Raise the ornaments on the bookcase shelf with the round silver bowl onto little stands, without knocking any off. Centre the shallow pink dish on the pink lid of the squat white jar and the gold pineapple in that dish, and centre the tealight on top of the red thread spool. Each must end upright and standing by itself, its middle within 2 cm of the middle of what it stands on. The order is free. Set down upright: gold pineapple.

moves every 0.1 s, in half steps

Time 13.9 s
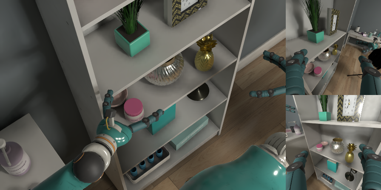C561 R576786428410518539539495592126t500425646i512574647m488574647e651818347 L479752385541532586591492459126t500575645i512426647m488426647e404783313

hold
R498500501
R489504504498498501500
R474510511496492499500e500508536
R456518520493488498500e499512558
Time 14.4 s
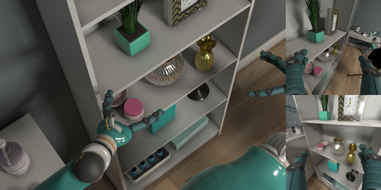C561 R574787428409519538538496592126t500425646i512574647m488574647e651819351 L479752385541532586591492459126t500575645i512426647m488426647e404783313

R438522524490486497500e496510575
R424526524490484495500e493508589
R411528524490480491500e490502605
R402530521493480486500e483494616
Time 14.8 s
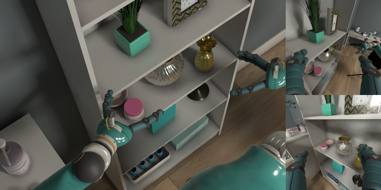C561 R558793433406525523524501597126t500425646i512574647m488574647e649821370 L479752385541532586591492459126t500575645i512426647m488426647e404783313

R400530518493482481500e477484618
R402530515496486476500e475474617
R408530515500488475500e471462612
R419530516503492473500e470454602
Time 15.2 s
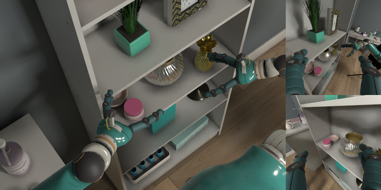C561 R537799436409540512513501599126t500425646i512574647m488574647e643816395 L479752385541532586591492460126t500575645i512426647m488426647e404783313

R433528515506496475500e471452586
R448522516509498476500e474452571
R461518516509500478500e476452559
R473514514507502483500
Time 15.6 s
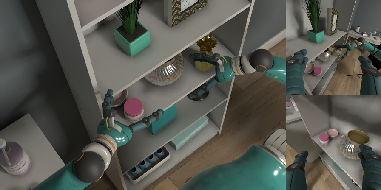C561 R525805439417555513510493599126t500425646i512574647m488574647e637805411 L479752385541532586591492460126t500575645i512426647m488426647e404783314

R483510512507502489500
R490504508504502494500
R497502503
hold
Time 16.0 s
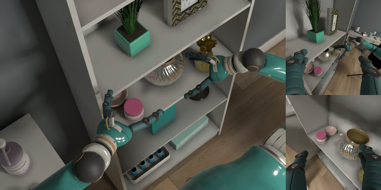C561 R523806441421559515511490599126t500425646i512574647m488574647e636801415 L479752385541532586591492459126t500575645i512426647m488426647e404783314

hold
hold
R482508498502502499500t500508500i500492500m500492500
R463516496501504497500t500512500i500488500m500488500
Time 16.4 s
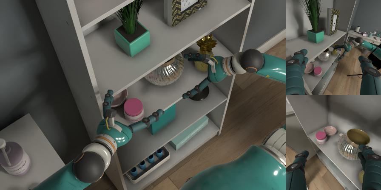C561 R520808441421559516512489599124t500429646i512569647m488570647e635801415 L479752385541532586591492459126t500575645i512426647m488426647e404783314

R442526492501508496500t500511500i500489500m500489500
R428534489502514493500t500509499i500490499m500490499e436500554
R416540483502520493500t500507500i500489500m500489500e408530559
R408542479502526495500t500506500i500489500m500489500e379558555
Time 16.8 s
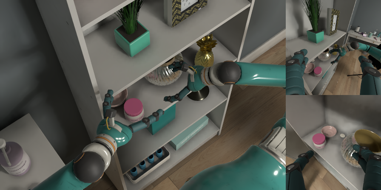C561 R507814439425562524521487597100t500440646i512557647m488557647e621801426 L479752385541532586591492460126t500575645i512426647m488426647e404783313

R411540480502530495500t500506500i500488500m500488500e364572541
R416534485503534497500t500507500i500489500m500489500e359568526
R421528493503536497500t500507500i500489500m500489500
R429524502502536499500t500508500i500488500m500488500
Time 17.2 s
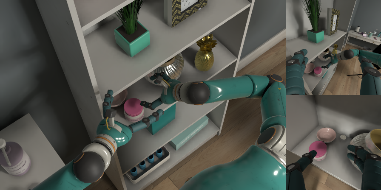C561 R489821437435563543544485589080t500448646i512544647m488544647e592815432 L479752385541532586591492460126t500575645i512426647m488426647e404783313

R436520510502536499500t500508500i500489500m500489500
R439520515501536497500t500509500i500495500m500495500e396510498
R444518522501534497500t500509500i500496500m500496500e410482508
R447520529501536497500t500509500e419466511
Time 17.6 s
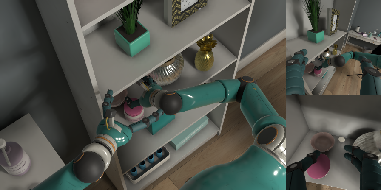C561 R474826441451563560568484572059t500459646i512535647m488535647e569817432 L479752385541532586591492460126t500575645i512426647m488426647e404783314

R452522533499536498500t500502499i500496499m500496499e425460509
R458524538499534498500t500512498i500488498m500488498e432458507
R464526542497534497500t500502500i500499500m500499500e438458505
R468524547497534497500t500513498i500493499m500493499e439456502
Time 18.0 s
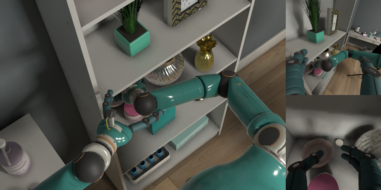C561 R466831450470565570584483551045t500466645i512529646m488529646e554809433 L479752385541532586591492459126t500575645i512426647m488426647e404783314

R475522545497532497500t500499501i500505501m500505501e449462499
R482518540495526498500e458468495
R489514536493522498500e470470498
R493510528495516498500e477472500
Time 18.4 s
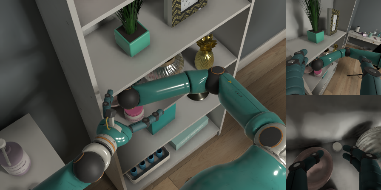C561 R463835458485568572592483535049t500466646i512532647m488532647e544801433 L479752385541532586591492459126t500575645i512426647m488426647e404783313

R497508516497508499500e487484500
Ri500501500m500501500
hold
R500500500500500500500
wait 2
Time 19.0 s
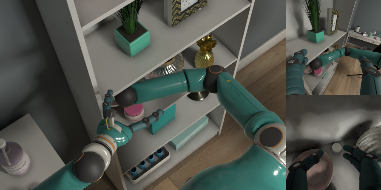C561 R462836460487568572593483533050t500466646i512533647m488533647e543799433 L479752385541532586591492459126t500575645i512426647m488426647e404783313

R501500508497506499500
R500502519495510498500e487484500
R500506525493516498500e481472500
R502510529490518497500e476470498
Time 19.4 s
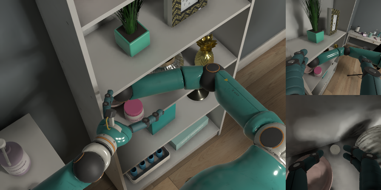C561 R463837464495571570595482525050t500466646i512533647m488533647e540796433 L479752385541532586591492459126t500575645i512426647m488426647e404783314

R501516527489520498500e475474494
R500522525489520498500e473480490
R501526521490518497500e477486489
R503528516491516499500e479496488
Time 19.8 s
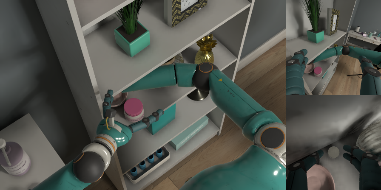C561 R463842469506577564597482513050t500466646i512533647m488533647e535791431 L479752385541532586591492459126t500575645i512426647m488426647e404783314

R505528513493512498500
R503524509493510498500
R503522508496508499500
R502516506496506499500
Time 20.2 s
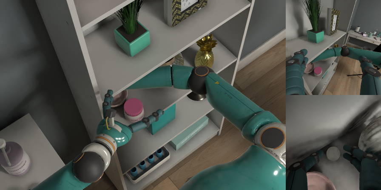C561 R464847471511579560598481507050t500466646i512533647m488533647e531793428 L479752385541532586591492459126t500575645i512426647m488426647e404783313

R501510504
R501504502500502500500
hold
hold
R503502501t500504500i500496500m500496500
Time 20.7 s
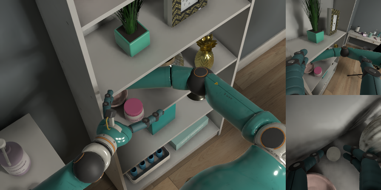C561 R464848471511580559598482506049t500467645i512533647m488533647e531793427 L479752385541532586591492459126t500575645i512426647m488426647e404783313

Rt500511500i500488500m500488500
Rt500504500i500497500m500497500
Rt500507498i500495499m500495499
Rt500507498i500494499m500494499
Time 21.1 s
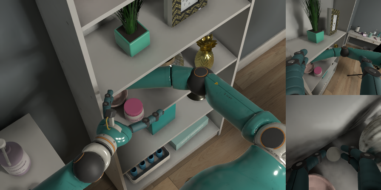C561 R464848471512580559598481506035t500474645i512526646m488526646e531793428 L479752385541532586591492459126t500575645i512426647m488426647e404783313

Ri500494499m500494499
R500498500t500504500i500497500
R499488498i500499500
R499476498500498500500t500504500i500499500m500494499
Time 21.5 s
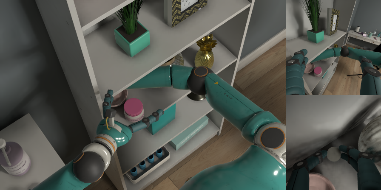C561 R464846471512580559598481506031t500476645i512522646m488526647e531793428 L479752385541532586591492459126t500575645i512426647m488426647e404783313

R503468490506494500500
R505466479512488498500t500505499i500498500
R508462468516484497500m500493499e524474521
R510460461518482498500i500498500e524464521
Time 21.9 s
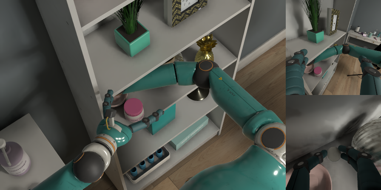C561 R465838466506573568597479513030t500476645i512520646m488526647e535789431 L479752385541532586591492459126t500575645i512426647m488426647e404783313

R515462450518480498500t500506498m500492498e527458522
R521466444515478499500e526458521
R533470438511476501500i500499499e535450522
R545468436506474500500m500491498e544452523
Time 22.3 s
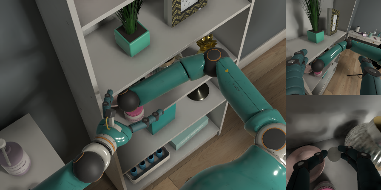C561 R471831453493566575593478528028t500477645i512519645m488526647e541779436 L479752385541532586591492459126t500575645i512426647m488426647e404783313

R560472441499472498500
R568478451495472498500
R567488462491474499500
R561504468489476498500
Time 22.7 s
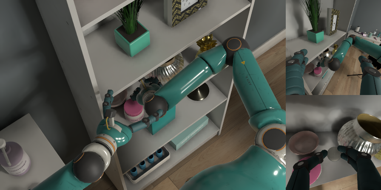C561 R483827444481568571587478545028t500477645i512518645m488526647e556773442 L479752385541532586591492459126t500575645i512426647m488426647e404783314

R553518477488478496500
R545530484488478496500
R535540490488480496500
R526544495490482495500
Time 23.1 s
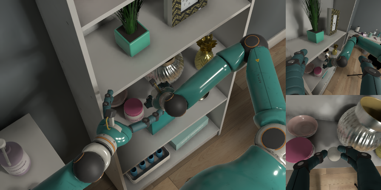C561 R494834440471575560576480562028t500477645i512518645m488526647e570774444 L479752385541532586591492459126t500575645i512426647m488426647e404783314

R515540501490484495500
R510534503492488496500
R505522502495492498500
hold
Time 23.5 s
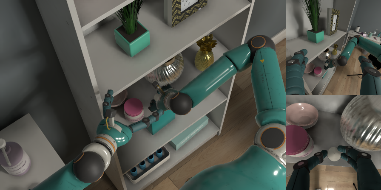C561 R495841440469578554570481568028t500477645i512518645m488526647e576776444 L479752385541532586591492459126t500575645i512426647m488426647e404783314

R500500500500500500500
hold
R500502500
R499512503499496498500
R499524504497492497500
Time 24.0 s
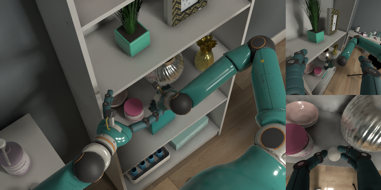C561 R495842440468579553569481570028t500477645i512518645m488526647e576776444 L479752385541532586591492459126t500575645i512426647m488426647e404783314

R501528504e504502501
R503526501497496499500e502506499
R500520500e502512499
R500514500e502512499
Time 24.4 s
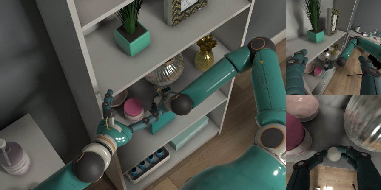C561 R495847441468580551567481572028t500477645i512518645m488526647e577778444 L479752385541532586591492459126t500575645i512426647m488426647e404783314

R498506501e498502501
hold
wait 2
Rt500503499m500496499
Rt500499500m500499500
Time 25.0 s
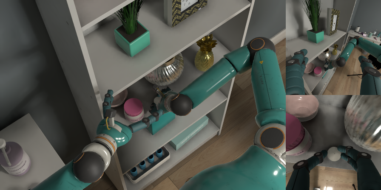C561 R495848441468580551567481572029t500477645i512518645m488526647e577778444 L479752385541532586591492459126t500575645i512426647m488426647e404783314

Rt500498500i500502500m500502500
Rt500497500i500503500m500503500
Rt500497500i500505500m500504500
Rt500492500i500510501m500507500
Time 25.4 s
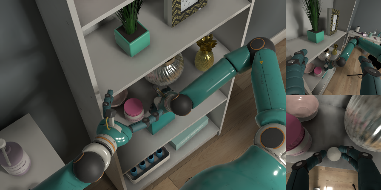C561 R495848441468580551567481572034t500474645i512521645m488529647e577778444 L479752385541532586591492459126t500575645i512426647m488426647e404783314

Ri500511501m500505499
Rt500494500i500509501
Ri500506501
hold
R500502500t500499500
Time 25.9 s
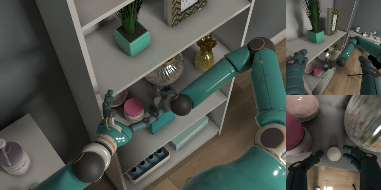C561 R495848441468580551567481572049t500467645i512532647m488534646e577778444 L479752385541532586591492459126t500575645i512426647m488426647e404783314

hold
Rt500499500
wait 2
R504490486501496502500t500489500i500509500m500508500
R507476472501492502500t500477500i500517500m500516500
R507462459499490504500t500473500i500525500m500524500
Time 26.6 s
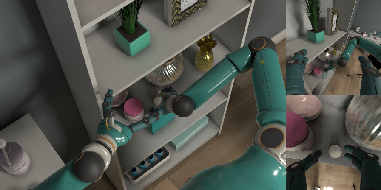C561 R496847439466579550566482573058t500462645i512536647m488537646e578777444 L479752385541532586591492459126t500575645i512426647m488426647e404783314

R503454453498486505500t500473500i500528500m500527500
R490452453498486505500t500478500i500524500m500526500
R475454458499488504500t500487501
R461456467498490505500i500510499m500510499
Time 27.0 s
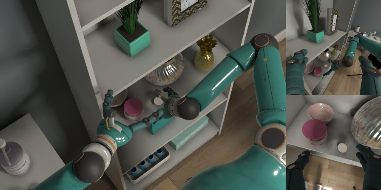C561 R495837429459579546559485579121t500430646i512567647m488568647e577773444 L479752385541532586591492459126t500575645i512426647m488426647e404783314

R452462477498492505500t500496500e464480500
R442472492498494507500t500498499m500501500e464484500
R436482505498496507500
R433494521496496508500
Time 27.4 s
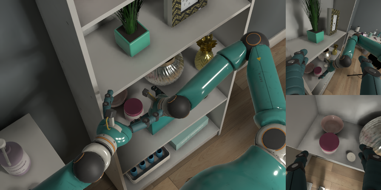C561 R482829425452577542555489583126t500425646i512574646m488574646e569771444 L479752385541532586591492459126t500575645i512426647m488426647e404783314

R433504532497498510500
R439516538499498509500
R445524538498498507500
R457526536498500505500
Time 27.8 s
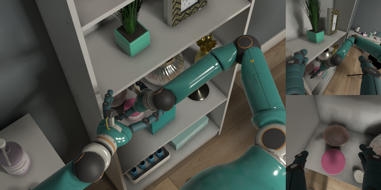C561 R470831432448575540554493584126t500425645i512574646m488574646e564775443 L479752385541532586591492459126t500575645i512426647m488426647e404783314

R469522528499500504500
R482512517
R496506506501500502500
hold
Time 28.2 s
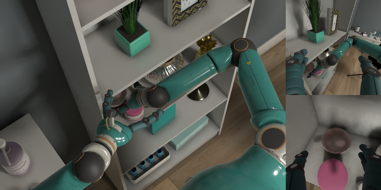C561 R464835437446574540555495584126t500425645i512574646m488574646e562777443 L479752385541532586591492459126t500575645i512426647m488426647e404783314

hold
R489510510499500503500e496500499
R478522522
R472530529499500504500
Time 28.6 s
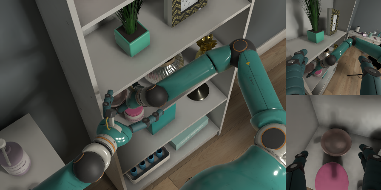C561 R462837439445574539555496584126t500425645i512574646m488574646e561778443 L479752385541532586591492459126t500575645i512426647m488426647e404783314

R473536531498500505500
R474534528498500505500
R479528524499500504500
R483522519
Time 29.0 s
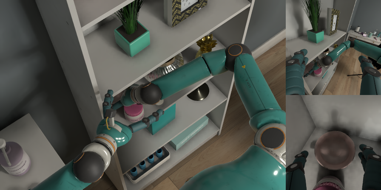C561 R456844445443572538555499584126t500425645i512574646m488574646e559783442 L479752385541532586591492459126t500575645i512426647m488426647e404783314

R488518513499500503500
R494510508
hold
hold
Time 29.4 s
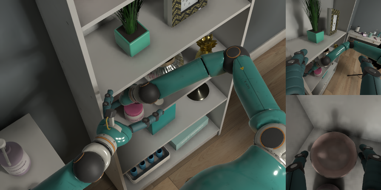C561 R454847447442572538555500584126t500425645i512574646m488574646e558785441 L479752385541532586591492459126t500575645i512426647m488426647e404783314

hold
Rt500505500i500495500m500495500
Rt500512500i500487500m500488500
Rt500512500m500488500
Rt500510500i500488500m500489500
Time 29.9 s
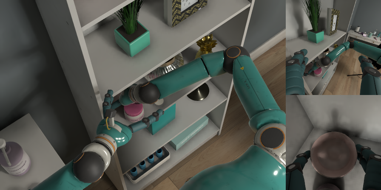C561 R454847447442572538555500584108t500437646i512562647m488562647e558785441 L479752385541532586591492459126t500575645i512426647m488426647e404783314

Rt500507500i500495500m500490500
Rt500506500i500499500m500496500
Ri500502500m500496500
Rt500496500i500496500m500499500
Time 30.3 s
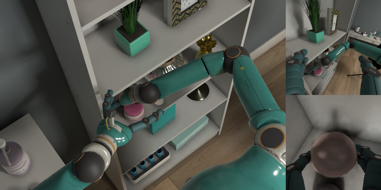C561 R454847447442572538555500584100t500442646i512561646m488556647e558785441 L479752385541532586591492459126t500575645i512426647m488426647e404783314

Rt500499501i500490501m500496500
Rt500504502i500486502m500493501
R498498501t500509502i500491501
R498488501t500514501i500489500m500491500
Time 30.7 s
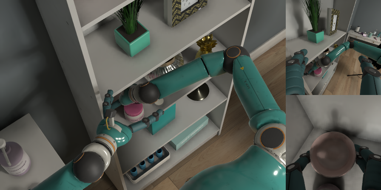C561 R454846447442572538555500584097t500440647i512557647m488550647e558785441 L479752385541532586591492459126t500575645i512426647m488426647e404783314

R497476497
R494466487500502500500i500487501
R488462479500504500500t500510501i500486501
R490462476500506500500t500510500i500484501m500493500
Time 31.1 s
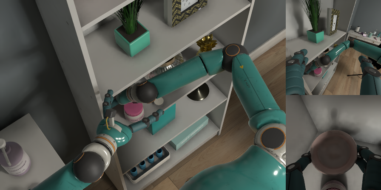C561 R453839444443572539557500582091t500444646i512556646m488547647e557782441 L479752385541532586591492459126t500575645i512426647m488426647e404783314

R493468479t500508500i500487501m500495500
R498484488500502500500t500506500i500488501m500497500
Rt500504500i500490500m500499500
R500498500t500503500i500491500m500501500
Rt500502500i500492500
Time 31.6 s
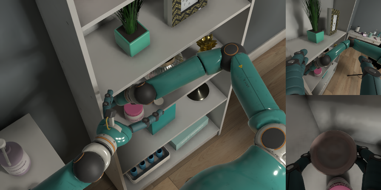C561 R452836442443572540558500582092t500443645i512555646m488547647e555780441 L479752385541532586591492459126t500575645i512426647m488426647e404783314

R501496497t500501501i500494501m500502500
R507488489
R512478479i500495501e505482502
R522466471500498500500t500502500i500495500e512474504
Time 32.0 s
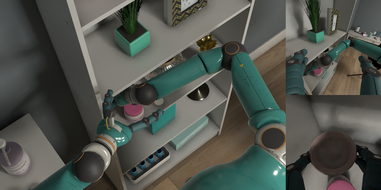C561 R453834440443572540558500582094t500441646i512555647m488548647e556778441 L479752385541532586591492459126t500575645i512426647m488426647e404783314

R531460466500496500500e521472505
R539464467500494500500m500501500
R547474471500494500500t500502500
R553488477500494500500
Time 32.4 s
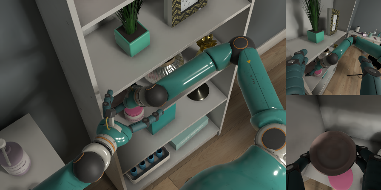C561 R462826432442572538555500584094t500440645i512555646m488549647e562774443 L479752385541532586591492459126t500575645i512426647m488426647e404783313

R555498481500492500500
R552506484500492500500
R542510487500494500500
R528514490
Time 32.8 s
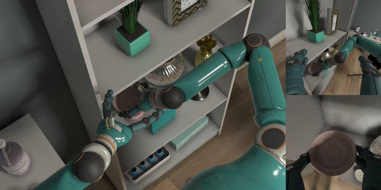C561 R472827429440571535550500586095t500440645i512555646m488549647e572773444 L479752385541532586591492459126t500575645i512426647m488426647e404783313

R517518494499498498500
R508518499
R504516499
R500508500
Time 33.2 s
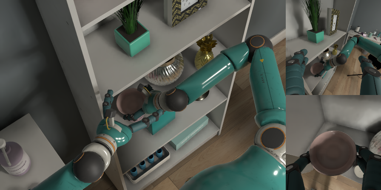C561 R475831428440572534549500587095t500440645i512555646m488549647e574775444 L479752385541532586591492459126t500575645i512426647m488426647e404783314

hold
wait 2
R500500500t500501500i500498500
Rt500501500i500500501
Rt500498500i500502500m500502500
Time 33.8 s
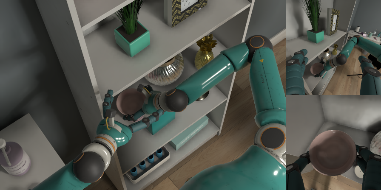C561 R475831428440572534549500587095t500440645i512555646m488549647e574775444 L479752385541532586591492459126t500575645i512426647m488426647e404783314

Rt500497500i500503500m500503500
Rt500495500i500504500m500505500
Rt500493500i500508500m500512500
Rt500489500i500514500m500518500
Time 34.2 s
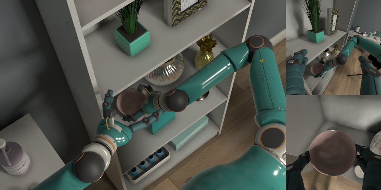C561 R475831428440572534549500587105t500435645i512560647m488554647e574775444 L479752385541532586591492459126t500575645i512426647m488426647e404783314

Rt500493500i500511500
Ri500506500
hold
hold
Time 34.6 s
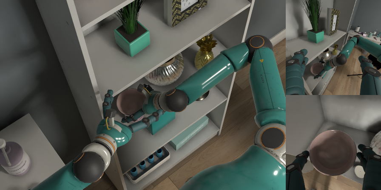C561 R475831428440572534549500587125t500428645i512571646m488569647e574775444 L479752385541532586591492459126t500575645i512426647m488426647e404783314

hold
R505494496
R514484491
R525470487e519474500
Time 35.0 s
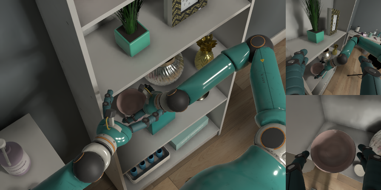C561 R476830427440572534549500587125t500428645i512571647m488570647e575775444 L479752385541532586591492459126t500575645i512426647m488426647e404783314

R536458481e527464499
R539454478e531464498
R535458479
R526468484
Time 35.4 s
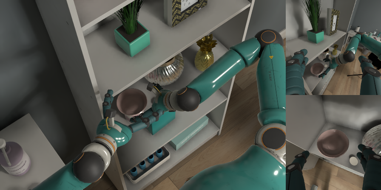C561 R484820423440572534549500587125t500428645i512571647m488570647e581767444 L479752385541532586591492459126t500575645i512426647m488426647e404783313

hold
hold
hold
R500500500
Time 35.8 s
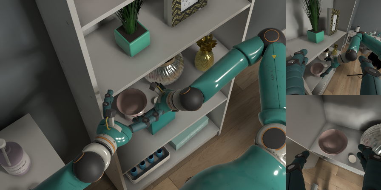C561 R486819422440572534549500587125t500428645i512571647m488570647e582766443 L479752385541532586591492459126t500575645i512426647m488426647e404783313

hold
Re503526503
Re506554504
Re505568502
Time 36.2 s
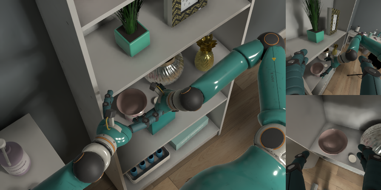C561 R486819422440572534549500587125t500428645i512571647m488570647e583772444 L479752385541532585591492459126t500575645i512426647m488426647e404783314

Re504570499
Re501576496
Re497578492
Re494580487
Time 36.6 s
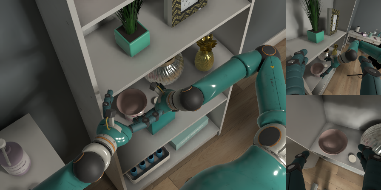C561 R486819422440572534549500587125t500428645i512571647m488570647e583787443 L479752385541532586591492459126t500575645i512426647m488426647e404783313

Re490582482
R499500498e486584479
R499502498500500500500e483586474
Re478586467
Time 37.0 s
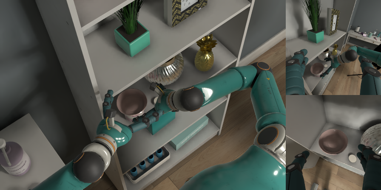C561 R486818422440572534549500587125t500428645i512571647m488570647e580805438 L479752385541532586591492459126t500575645i512426647m488426647e404783313

Re474586462
Re470582457
R500500500500500500500e465578453
Re461572448
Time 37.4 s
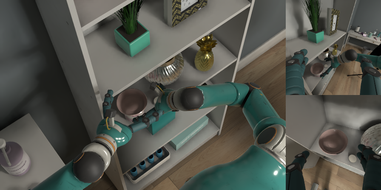C561 R486818422439572534549500587125t500428645i512571647m488570647e573823429 L479752385541532586591492459126t500575645i512426647m488426647e404783314

R499502498e459566444
Re472540461
hold
hold
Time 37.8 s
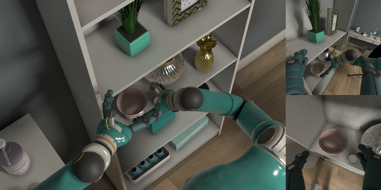C561 R486819422440572534549500587125t500428645i512571647m488570647e568832421 L479752385541532586591492459126t500575645i512426647m488426647e404783314

R503500501t500502501i500499500
R512502511500498500500t500511501i500491500m500492500e527490512
R527506524499494498500t500513500i500488500m500489500e557478525
R545508537497492497500i500489500m500489500e589466531
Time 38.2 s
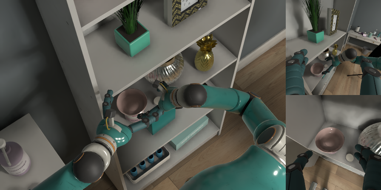C561 R490820426439573532547500588105t500439646i512561647m488561647e574830424 L479752385541532586591492459126t500575645i512426647m488426647e404783313

R557508544497490497500t500498500i500500501m500501500e603468522
R570504550497490499500t500502501i500498501m500499500e607478503
R580502553499490498500t500499500i500498500m500498500e605488487
R585504555500494500500t500502499i500498499m500497499e603492475
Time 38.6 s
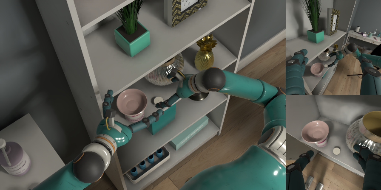C561 R505820436438574527540500592102t500440646i512558647m488559647e596824425 L479752385541532586591492459126t500575645i512426647m488426647e404783313

R583508556501498504500t500502499i500498499m500497499e599498461
R584516553502502506500t500504500i500499500m500499500e596508448
R583522550503506508500t500502500i500499500m500499500e584514437
R583530545503510509500t500503501i500497501m500496501e577524423
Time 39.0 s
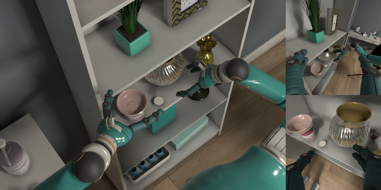C561 R520823446436571528541501591098t500442646i512557647m488557647e617826415 L479752385541532586591492459126t500575645i512426647m488426647e404783314

R582532541506514511500t500499500i500501500m500499500e564528416
R576530535506518511500i500500499
R566526530506518511500i500501499
R550520527508518510500m500501500
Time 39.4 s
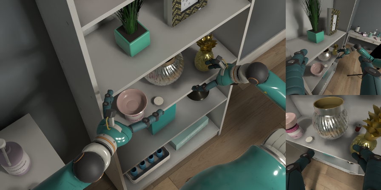C561 R538830456434564539552502585098t500442646i512557646m488556647e628831398 L479752385541532586591492459126t500575645i512426647m488426647e404783314

R536514524506514506500
R519508512503508503500
hold
R500500500
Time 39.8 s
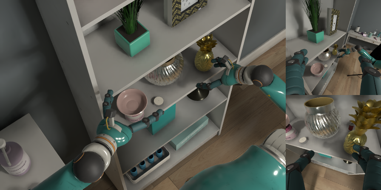C561 R541831458434561544557501582098t500442646i512557646m488557647e630833392 L479752385541532586591492459126t500575645i512426647m488426647e404783314

hold
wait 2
R506500511501506502500
R513500525504512505500
R519504538506516506500
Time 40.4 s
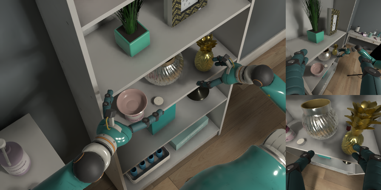C561 R542831461435560548560501580098t500442646i512557646m488557647e630834391 L479752385541532586591492459126t500575645i512426647m488426647e404783314

R520508544507518508500e482522485
R511512549507520508500
R503516550509520507500
R495518546509518507500
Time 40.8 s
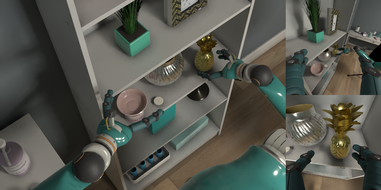C561 R545833471439553559570501571098t500442646i512557646m488557647e625839389 L479752385541532586591492459126t500575645i512426647m488426647e404783314

R490520539508516506500
R486520532508512504500
R485520529506510504500
R486518522504510505500
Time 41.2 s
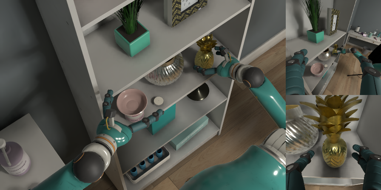C561 R542837479443547568577500564098t500442646i512557646m488557647e618844389 L479752385541532586591492459126t500575645i512426647m488426647e404783314

R488512515503508503500
R492506507
R497502503
hold
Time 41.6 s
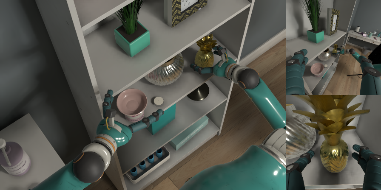C561 R541839481445546570579501561098t500442646i512557646m488557647e615845388 L479752385541532586591492459126t500575645i512426647m488426647e404783314

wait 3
Rt500509500i500491500m500492500
Rt500513500i500487500m500489500
Ri500487501m500489500
Ri500487501m500489500
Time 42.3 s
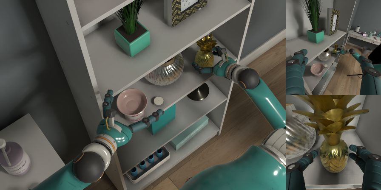C561 R541839481445546570579501561078t500452646i512547646m488548647e615845388 L479752385541532586591492459126t500575645i512426647m488426647e404783314

Rt500504500i500488500m500489500
Rt500503500i500489500m500488500
Rt500506500i500501500m500501500
Rt500503500i500504500
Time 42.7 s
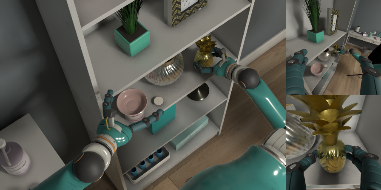C561 R541839481445546570579501561066t500455646i512537647m488538647e615845388 L479752385541532586591492459126t500575645i512426647m488426647e404783314

Ri500495499m500496499
Rt500509499i500487498m500488498
Rt500515498i500483497m500483497
Ri500487498m500486498
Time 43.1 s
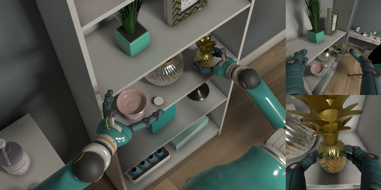C561 R541839481445546570579501561063t500457646i512536646m488538646e615845388 L479752385541532586591492459126t500575645i512426647m488426647e404783314

R499492498t500519497i500485498m500485498
R499480498
R497466491502494499500
R493458473502486499500e517484511
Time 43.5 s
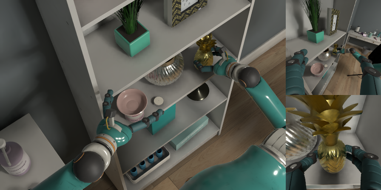C561 R541836481445546570579501562062t500457646i512535647m488537646e616844390 L479752385541532586591492459126t500575645i512426647m488426647e404783314

R487448458500478500500e525478512
R482438447501472502500
R475434441501468502500
R472434438500466500500
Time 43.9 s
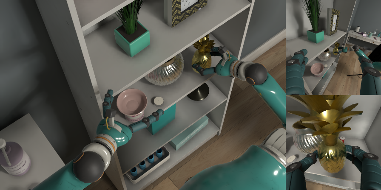C561 R537823469432545558564500576062t500457646i512535647m488537646e622838393 L479752385541532586591492459126t500575645i512426647m488426647e404783313

R466440438500464500500
R456446439500464500500
R446460442498464501500e489480542
R433470441498464501500
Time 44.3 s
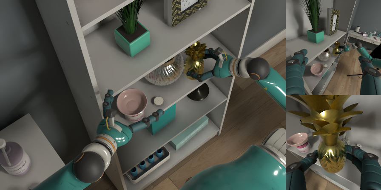C561 R527812455419546537542500591062t500457646i512535647m488537646e624832402 L479752385541532586591492459126t500575645i512426647m488426647e404783313

R423482442500468500500
R416490442500472500500
R415496443501476502500
R415496443501482502500e438508534
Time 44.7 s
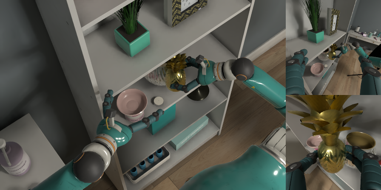C561 R510810442413546520522500598062t500457646i512535647m488537646e616830411 L479752385541532586591492459126t500575645i512426647m488426647e404783314

R415494443500490500500e427512534
R417492444e421510534
R421492449e416510527
R424496457500504500500
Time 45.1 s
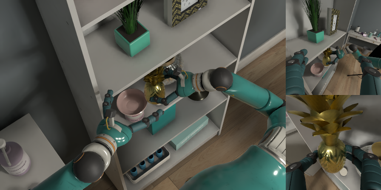C561 R492809430413546516518500598062t500457646i512535647m488537646e598833418 L479752385541532586591492459126t500575645i512426647m488426647e404783314

R430502469500508500500
R437512482500510500500
R449518494500510500500
R461524505500508500500
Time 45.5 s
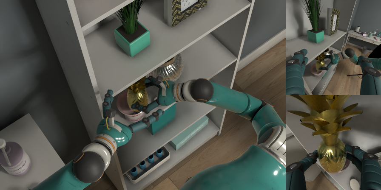C561 R479811426414546521524500597062t500457646i512535647m488537646e583835418 L479752385541532586591492459126t500575645i512426647m488426647e404783313

R477520508
R491510503
hold
hold
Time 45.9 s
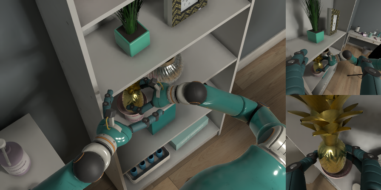C561 R475814427414546523526500596062t500457646i512535647m488537646e582836417 L479752385541532586591492459126t500575645i512426647m488426647e404783313

hold
R496508508499506503500
R493516515499510503500
R492522513498510501500
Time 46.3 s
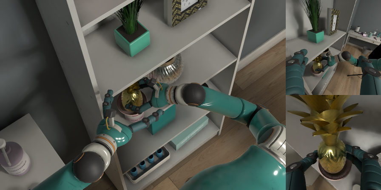C561 R474816429415545526530501595062t500457646i512535647m488537646e581838416 L479752385541532586591492459126t500575645i512426647m488426647e404783313

R493522511500508500500
R498520505
R501514502
R500508500
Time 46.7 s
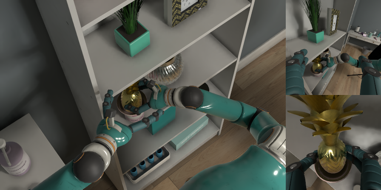C561 R473820430416545529533501594062t500457646i512535647m488537646e582840413 L479752385541532586591492459126t500575645i512426647m488426647e404783313

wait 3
Rt500509499i500492499m500493499
Rt500499500i500499500m500499500
Rt500499500i500502500m500502500
Rt500498500i500503500m500503500
Rt500497500i500504500m500504500
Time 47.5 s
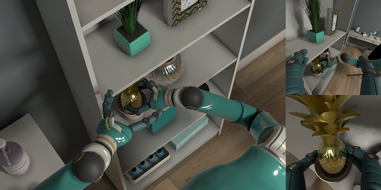C561 R473820430416545529533501594066t500455646i512537647m488539646e582840413 L479752385541532586591492459126t500575645i512426647m488426647e404783313

Rt500492500i500511500m500509500
Rt500491500i500513500m500511500
Rt500496500
Rt500499500
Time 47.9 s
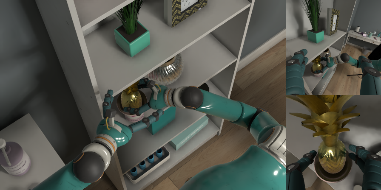C561 R473820430416545529533501594083t500448646i512547647m488548647e582840413 L479752385541532586591492459126t500575645i512426647m488426647e404783313

hold
hold
hold
R508496497
R521490493
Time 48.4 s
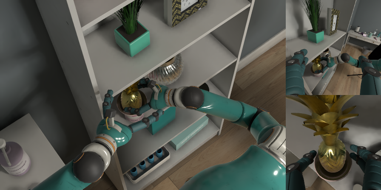C561 R474820430416545529533501594086t500448646i512550647m488551646e582840413 L479752385541532586591492459126t500575645i512426647m488426647e404783313

R536480488e519500500
R547472484e526496502
R551470482e531492504
R551472482e530492502
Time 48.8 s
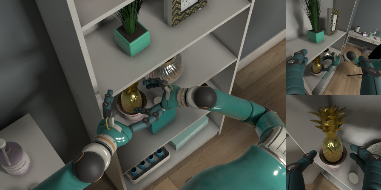C561 R483815427416545529533501594086t500448646i512550647m488551646e588839414 L479752385541532586591492459126t500575645i512426647m488426647e404783314

R538482487e522496501
R516492492e511498501
hold
hold
hold
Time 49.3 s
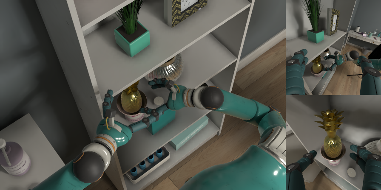C561 R488813425416545529533501594086t500448646i512550647m488551646e591838414 L479752385541532586591492459126t500575645i512426647m488426647e404783314

R506512511502496499500t500511500i500492500m500491500
R511526519503490497500t500514500i500489500m500487500
R522542528507484495500i500489500
R529554530509484495500t500499500i500500499m500499500
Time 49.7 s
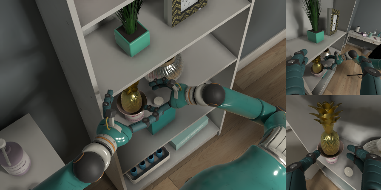C561 R490816428415546526528499596068t500458646i512543647m488542646e599837413 L479752385541532586591492459126t500575645i512426647m488426647e404783314

R530562526509490495500t500503500i500497500m500497500
R526566521509496497500t500501500
R518560515508502497500t500510499i500492500m500492500
R512548511506506498500t500502500i500497500m500498500
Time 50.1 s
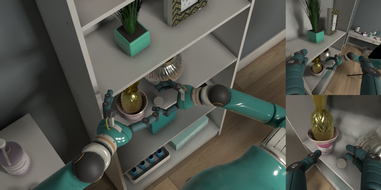C561 R496831433415547524522491597060t500461646i512539647m488538646e611837406 L479752385541532586591492459126t500575645i512426647m488426647e404783313

R506526506504504499500t500505499i500496500m500496500
Rt500497500i500501500m500502500
hold
R500500500
R500502500t500501500i500499500m500499500
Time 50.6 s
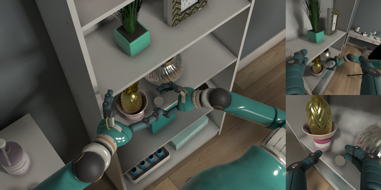C561 R497834434416547526524489596058t500462645i512537647m488537646e612838404 L479752385541532586591492459126t500575645i512426647m488426647e404783314

R500514506502506499500t500506500i500496500m500496500
R502530512504510499500t500503500i500497500m500497500
R501538515506514498500t500506499i500495499m500495499e490528465
R501540516508514497500t500499500i500499500m500499500e485530463
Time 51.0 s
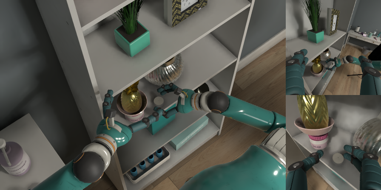C561 R497840437418547533530486594051t500466645i512534646m488534646e611842400 L479752385541532586591492459126t500575645i512426647m488426647e404783314

R501538516505514496500t500499500e486524467
R499532515504512499500e487518475
R498524511504508499500e488516479
R498520507503506497500e490512484
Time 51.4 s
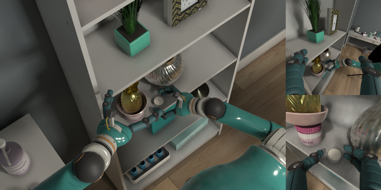C561 R497847440422547541538483591051t500465645i512534647m488533646e609846394 L479752385541532586591492459126t500575645i512426647m488426647e404783314

R499510503
R500504500500502500500
hold
hold
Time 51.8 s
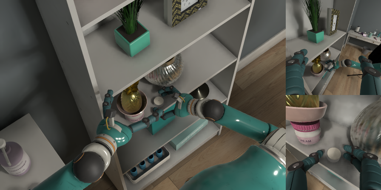C561 R497848440423547543539482590051t500465645i512534647m488533646e608847392 L479752385541532586591492459126t500575645i512426647m488426647e404783313

hold
Rt500504500i500496500m500496500
Rt500512500i500488500m500488500
Ri500488500
Rt500502500i500498500m500499500
Rt500504499i500496499m500496499
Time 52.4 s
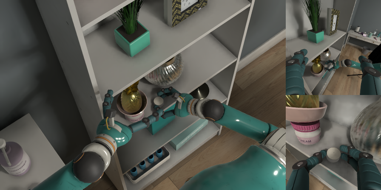C561 R497848440423547543539482590034t500474646i512524647m488525647e608847392 L479752385541532586591492459126t500575645i512426647m488426647e404783313

Rt500506499i500497499m500495499
Rt500508498i500494499m500493499
R503490501t500506499
R506478500m500492499
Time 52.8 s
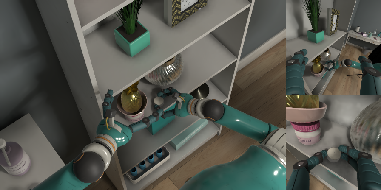C561 R497847440423547543539482590030t500476645i512521646m488526647e608847393 L479752385541532586591492459126t500575645i512426647m488426647e404783313

R523476498500496500500t500505499i500498500m500492498
R541482496500492500500m500491498
R561484498500488500500t500506499
R573482504500488500500
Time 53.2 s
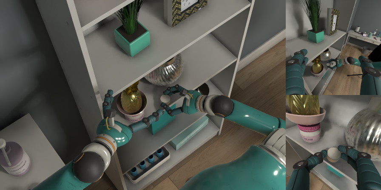C561 R503843440421547540536482592029t500476645i512519646m488525647e618840395 L479752385541532586591492459126t500575645i512426647m488426647e404783313

R580480517500490500500
R581482531501492502500
R576482548
R568482563500500500500
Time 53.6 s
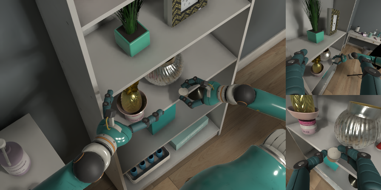C561 R520839444419547534529482594028t500476646i512519646m488525647e637823397 L479752385541532586591492459126t500575645i512426647m488426647e404783313

R557482573500504500500
R547482579e521444523
R533482576500504500500e505458528
R524486568500504500500
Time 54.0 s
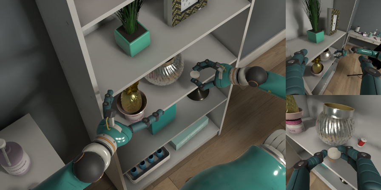C561 R531835462419547536531482593028t500476646i512519646m488525647e642810402 L479752385541532586591492459126t500575645i512426647m488426647e404783314

R515490554500504500500
R509492544502504499500
R504496524
R501500508500502500500
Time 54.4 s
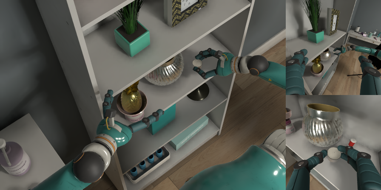C561 R534833472420547538533481593028t500476646i512519646m488525647e641806406 L479752385541532586591492459126t500575645i512426647m488426647e404783314

hold
R499500498
R500500500
R500498517
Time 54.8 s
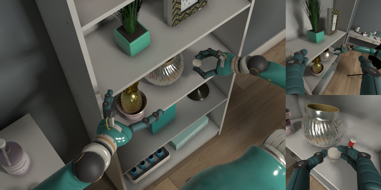C561 R533833472420547538533481592028t500476646i512519646m488525647e641807406 L479752385541532586591492459126t500575645i512426647m488426647e404783314

R497496535500502500500
R494496555500504500500
R490496569500506500500
R479496575500506500500
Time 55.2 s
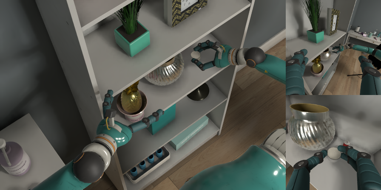C561 R532833482421547540536481592028t500476646i512519646m488525647e636807412 L479752385541532586591492459126t500575645i512426647m488426647e404783314

R471498574500506500500
R465504565499506498500
R464508555499506498500
R464510544500506500500
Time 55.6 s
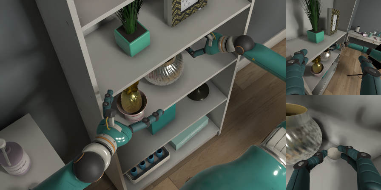C561 R526833495423547543539482590028t500476646i512519646m488525647e625809421 L479752385541532586591492460126t500575645i512426647m488426647e404783314

R468510535
R475514526500504500500
R484516516
R494518506
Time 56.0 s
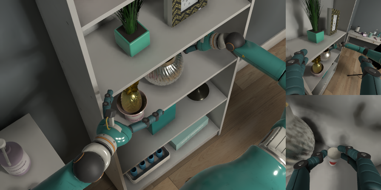C561 R519836503424547545542482589028t500476646i512519646m488525647e617812424 L479752385541532586591492459126t500575645i512426647m488426647e404783314

R499514503
R502510499
hold
hold
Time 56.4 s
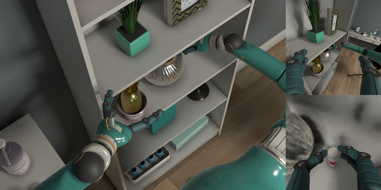C561 R519837503424547545542481589028t500477646i512519646m488525647e617813424 L479752385541532586591492459126t500575645i512426647m488426647e404783313

hold
Rt500503499m500496499
Rt500500501m500499500
Rt500498500i500502500m500501500
Rt500497500i500503500m500503500
Rt500496499i500505500m500504500
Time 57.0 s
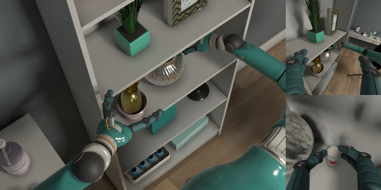C561 R519838503424547545542482589032t500475646i512520646m488527647e617813424 L479752385541532586591492459126t500575645i512426647m488426647e404783314

Rt500492500i500510501m500508500
Rt500492500i500512501
Rm500504500
hold
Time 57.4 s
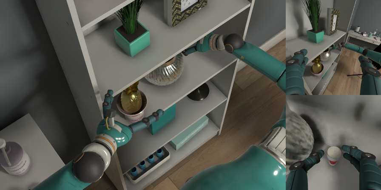C561 R519838503424547545542482589048t500467646i512531647m488534647e617813424 L479752385541532586591492459126t500575645i512426647m488426647e404783314

Ri500503500
R505496496
R514488491
R526478483
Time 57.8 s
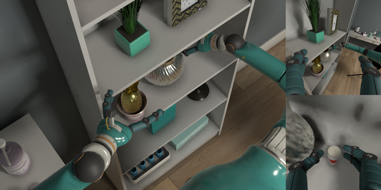C561 R520837502424547545542482589051t500466646i512533647m488534647e618812423 L479752385541532586591492459126t500575645i512426647m488426647e404783314

R536470477
R545464472e551474476
R555456468e557468470
R556454466500500500500
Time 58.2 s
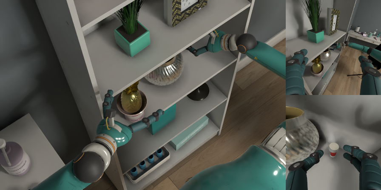C561 R530829496425547545542482589051t500466646i512533647m488534647e629806419 L479752385541532586591492459126t500575645i512426647m488426647e404783314

R555456468
R550462472
R541468477
R528478484
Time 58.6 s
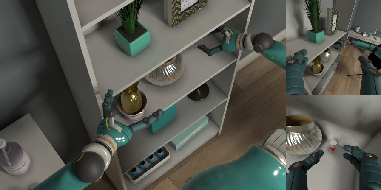C561 R540822490425547545542482589051t500466646i512533647m488534647e639799412 L479752385541532586591492459126t500575645i512426647m488426647e404783314

R513490494
hold
hold
hold
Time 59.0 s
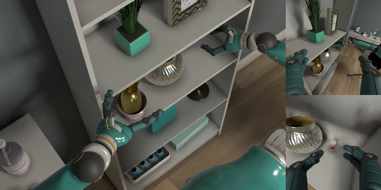C561 R542820489425547545542482589051t500466646i512533647m488534647e640798411 L479752385541532586591492459126t500575645i512426647m488426647e404783314

hold
R500500500
hold
hold
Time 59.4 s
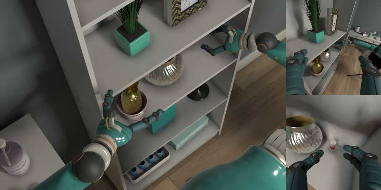C561 R542820489425547545542482589051t500466646i512533647m488534647e640798411 L479752385541532586591492459126t500575645i512426647m488426647e404783314

hold
hold
hold
hold
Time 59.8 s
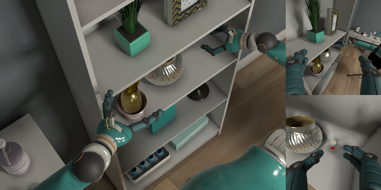C561 R542820489425547545542482589051t500466646i512533647m488534647e640798411 L479752385541532586591492459126t500575645i512426647m488426647e404783314

done
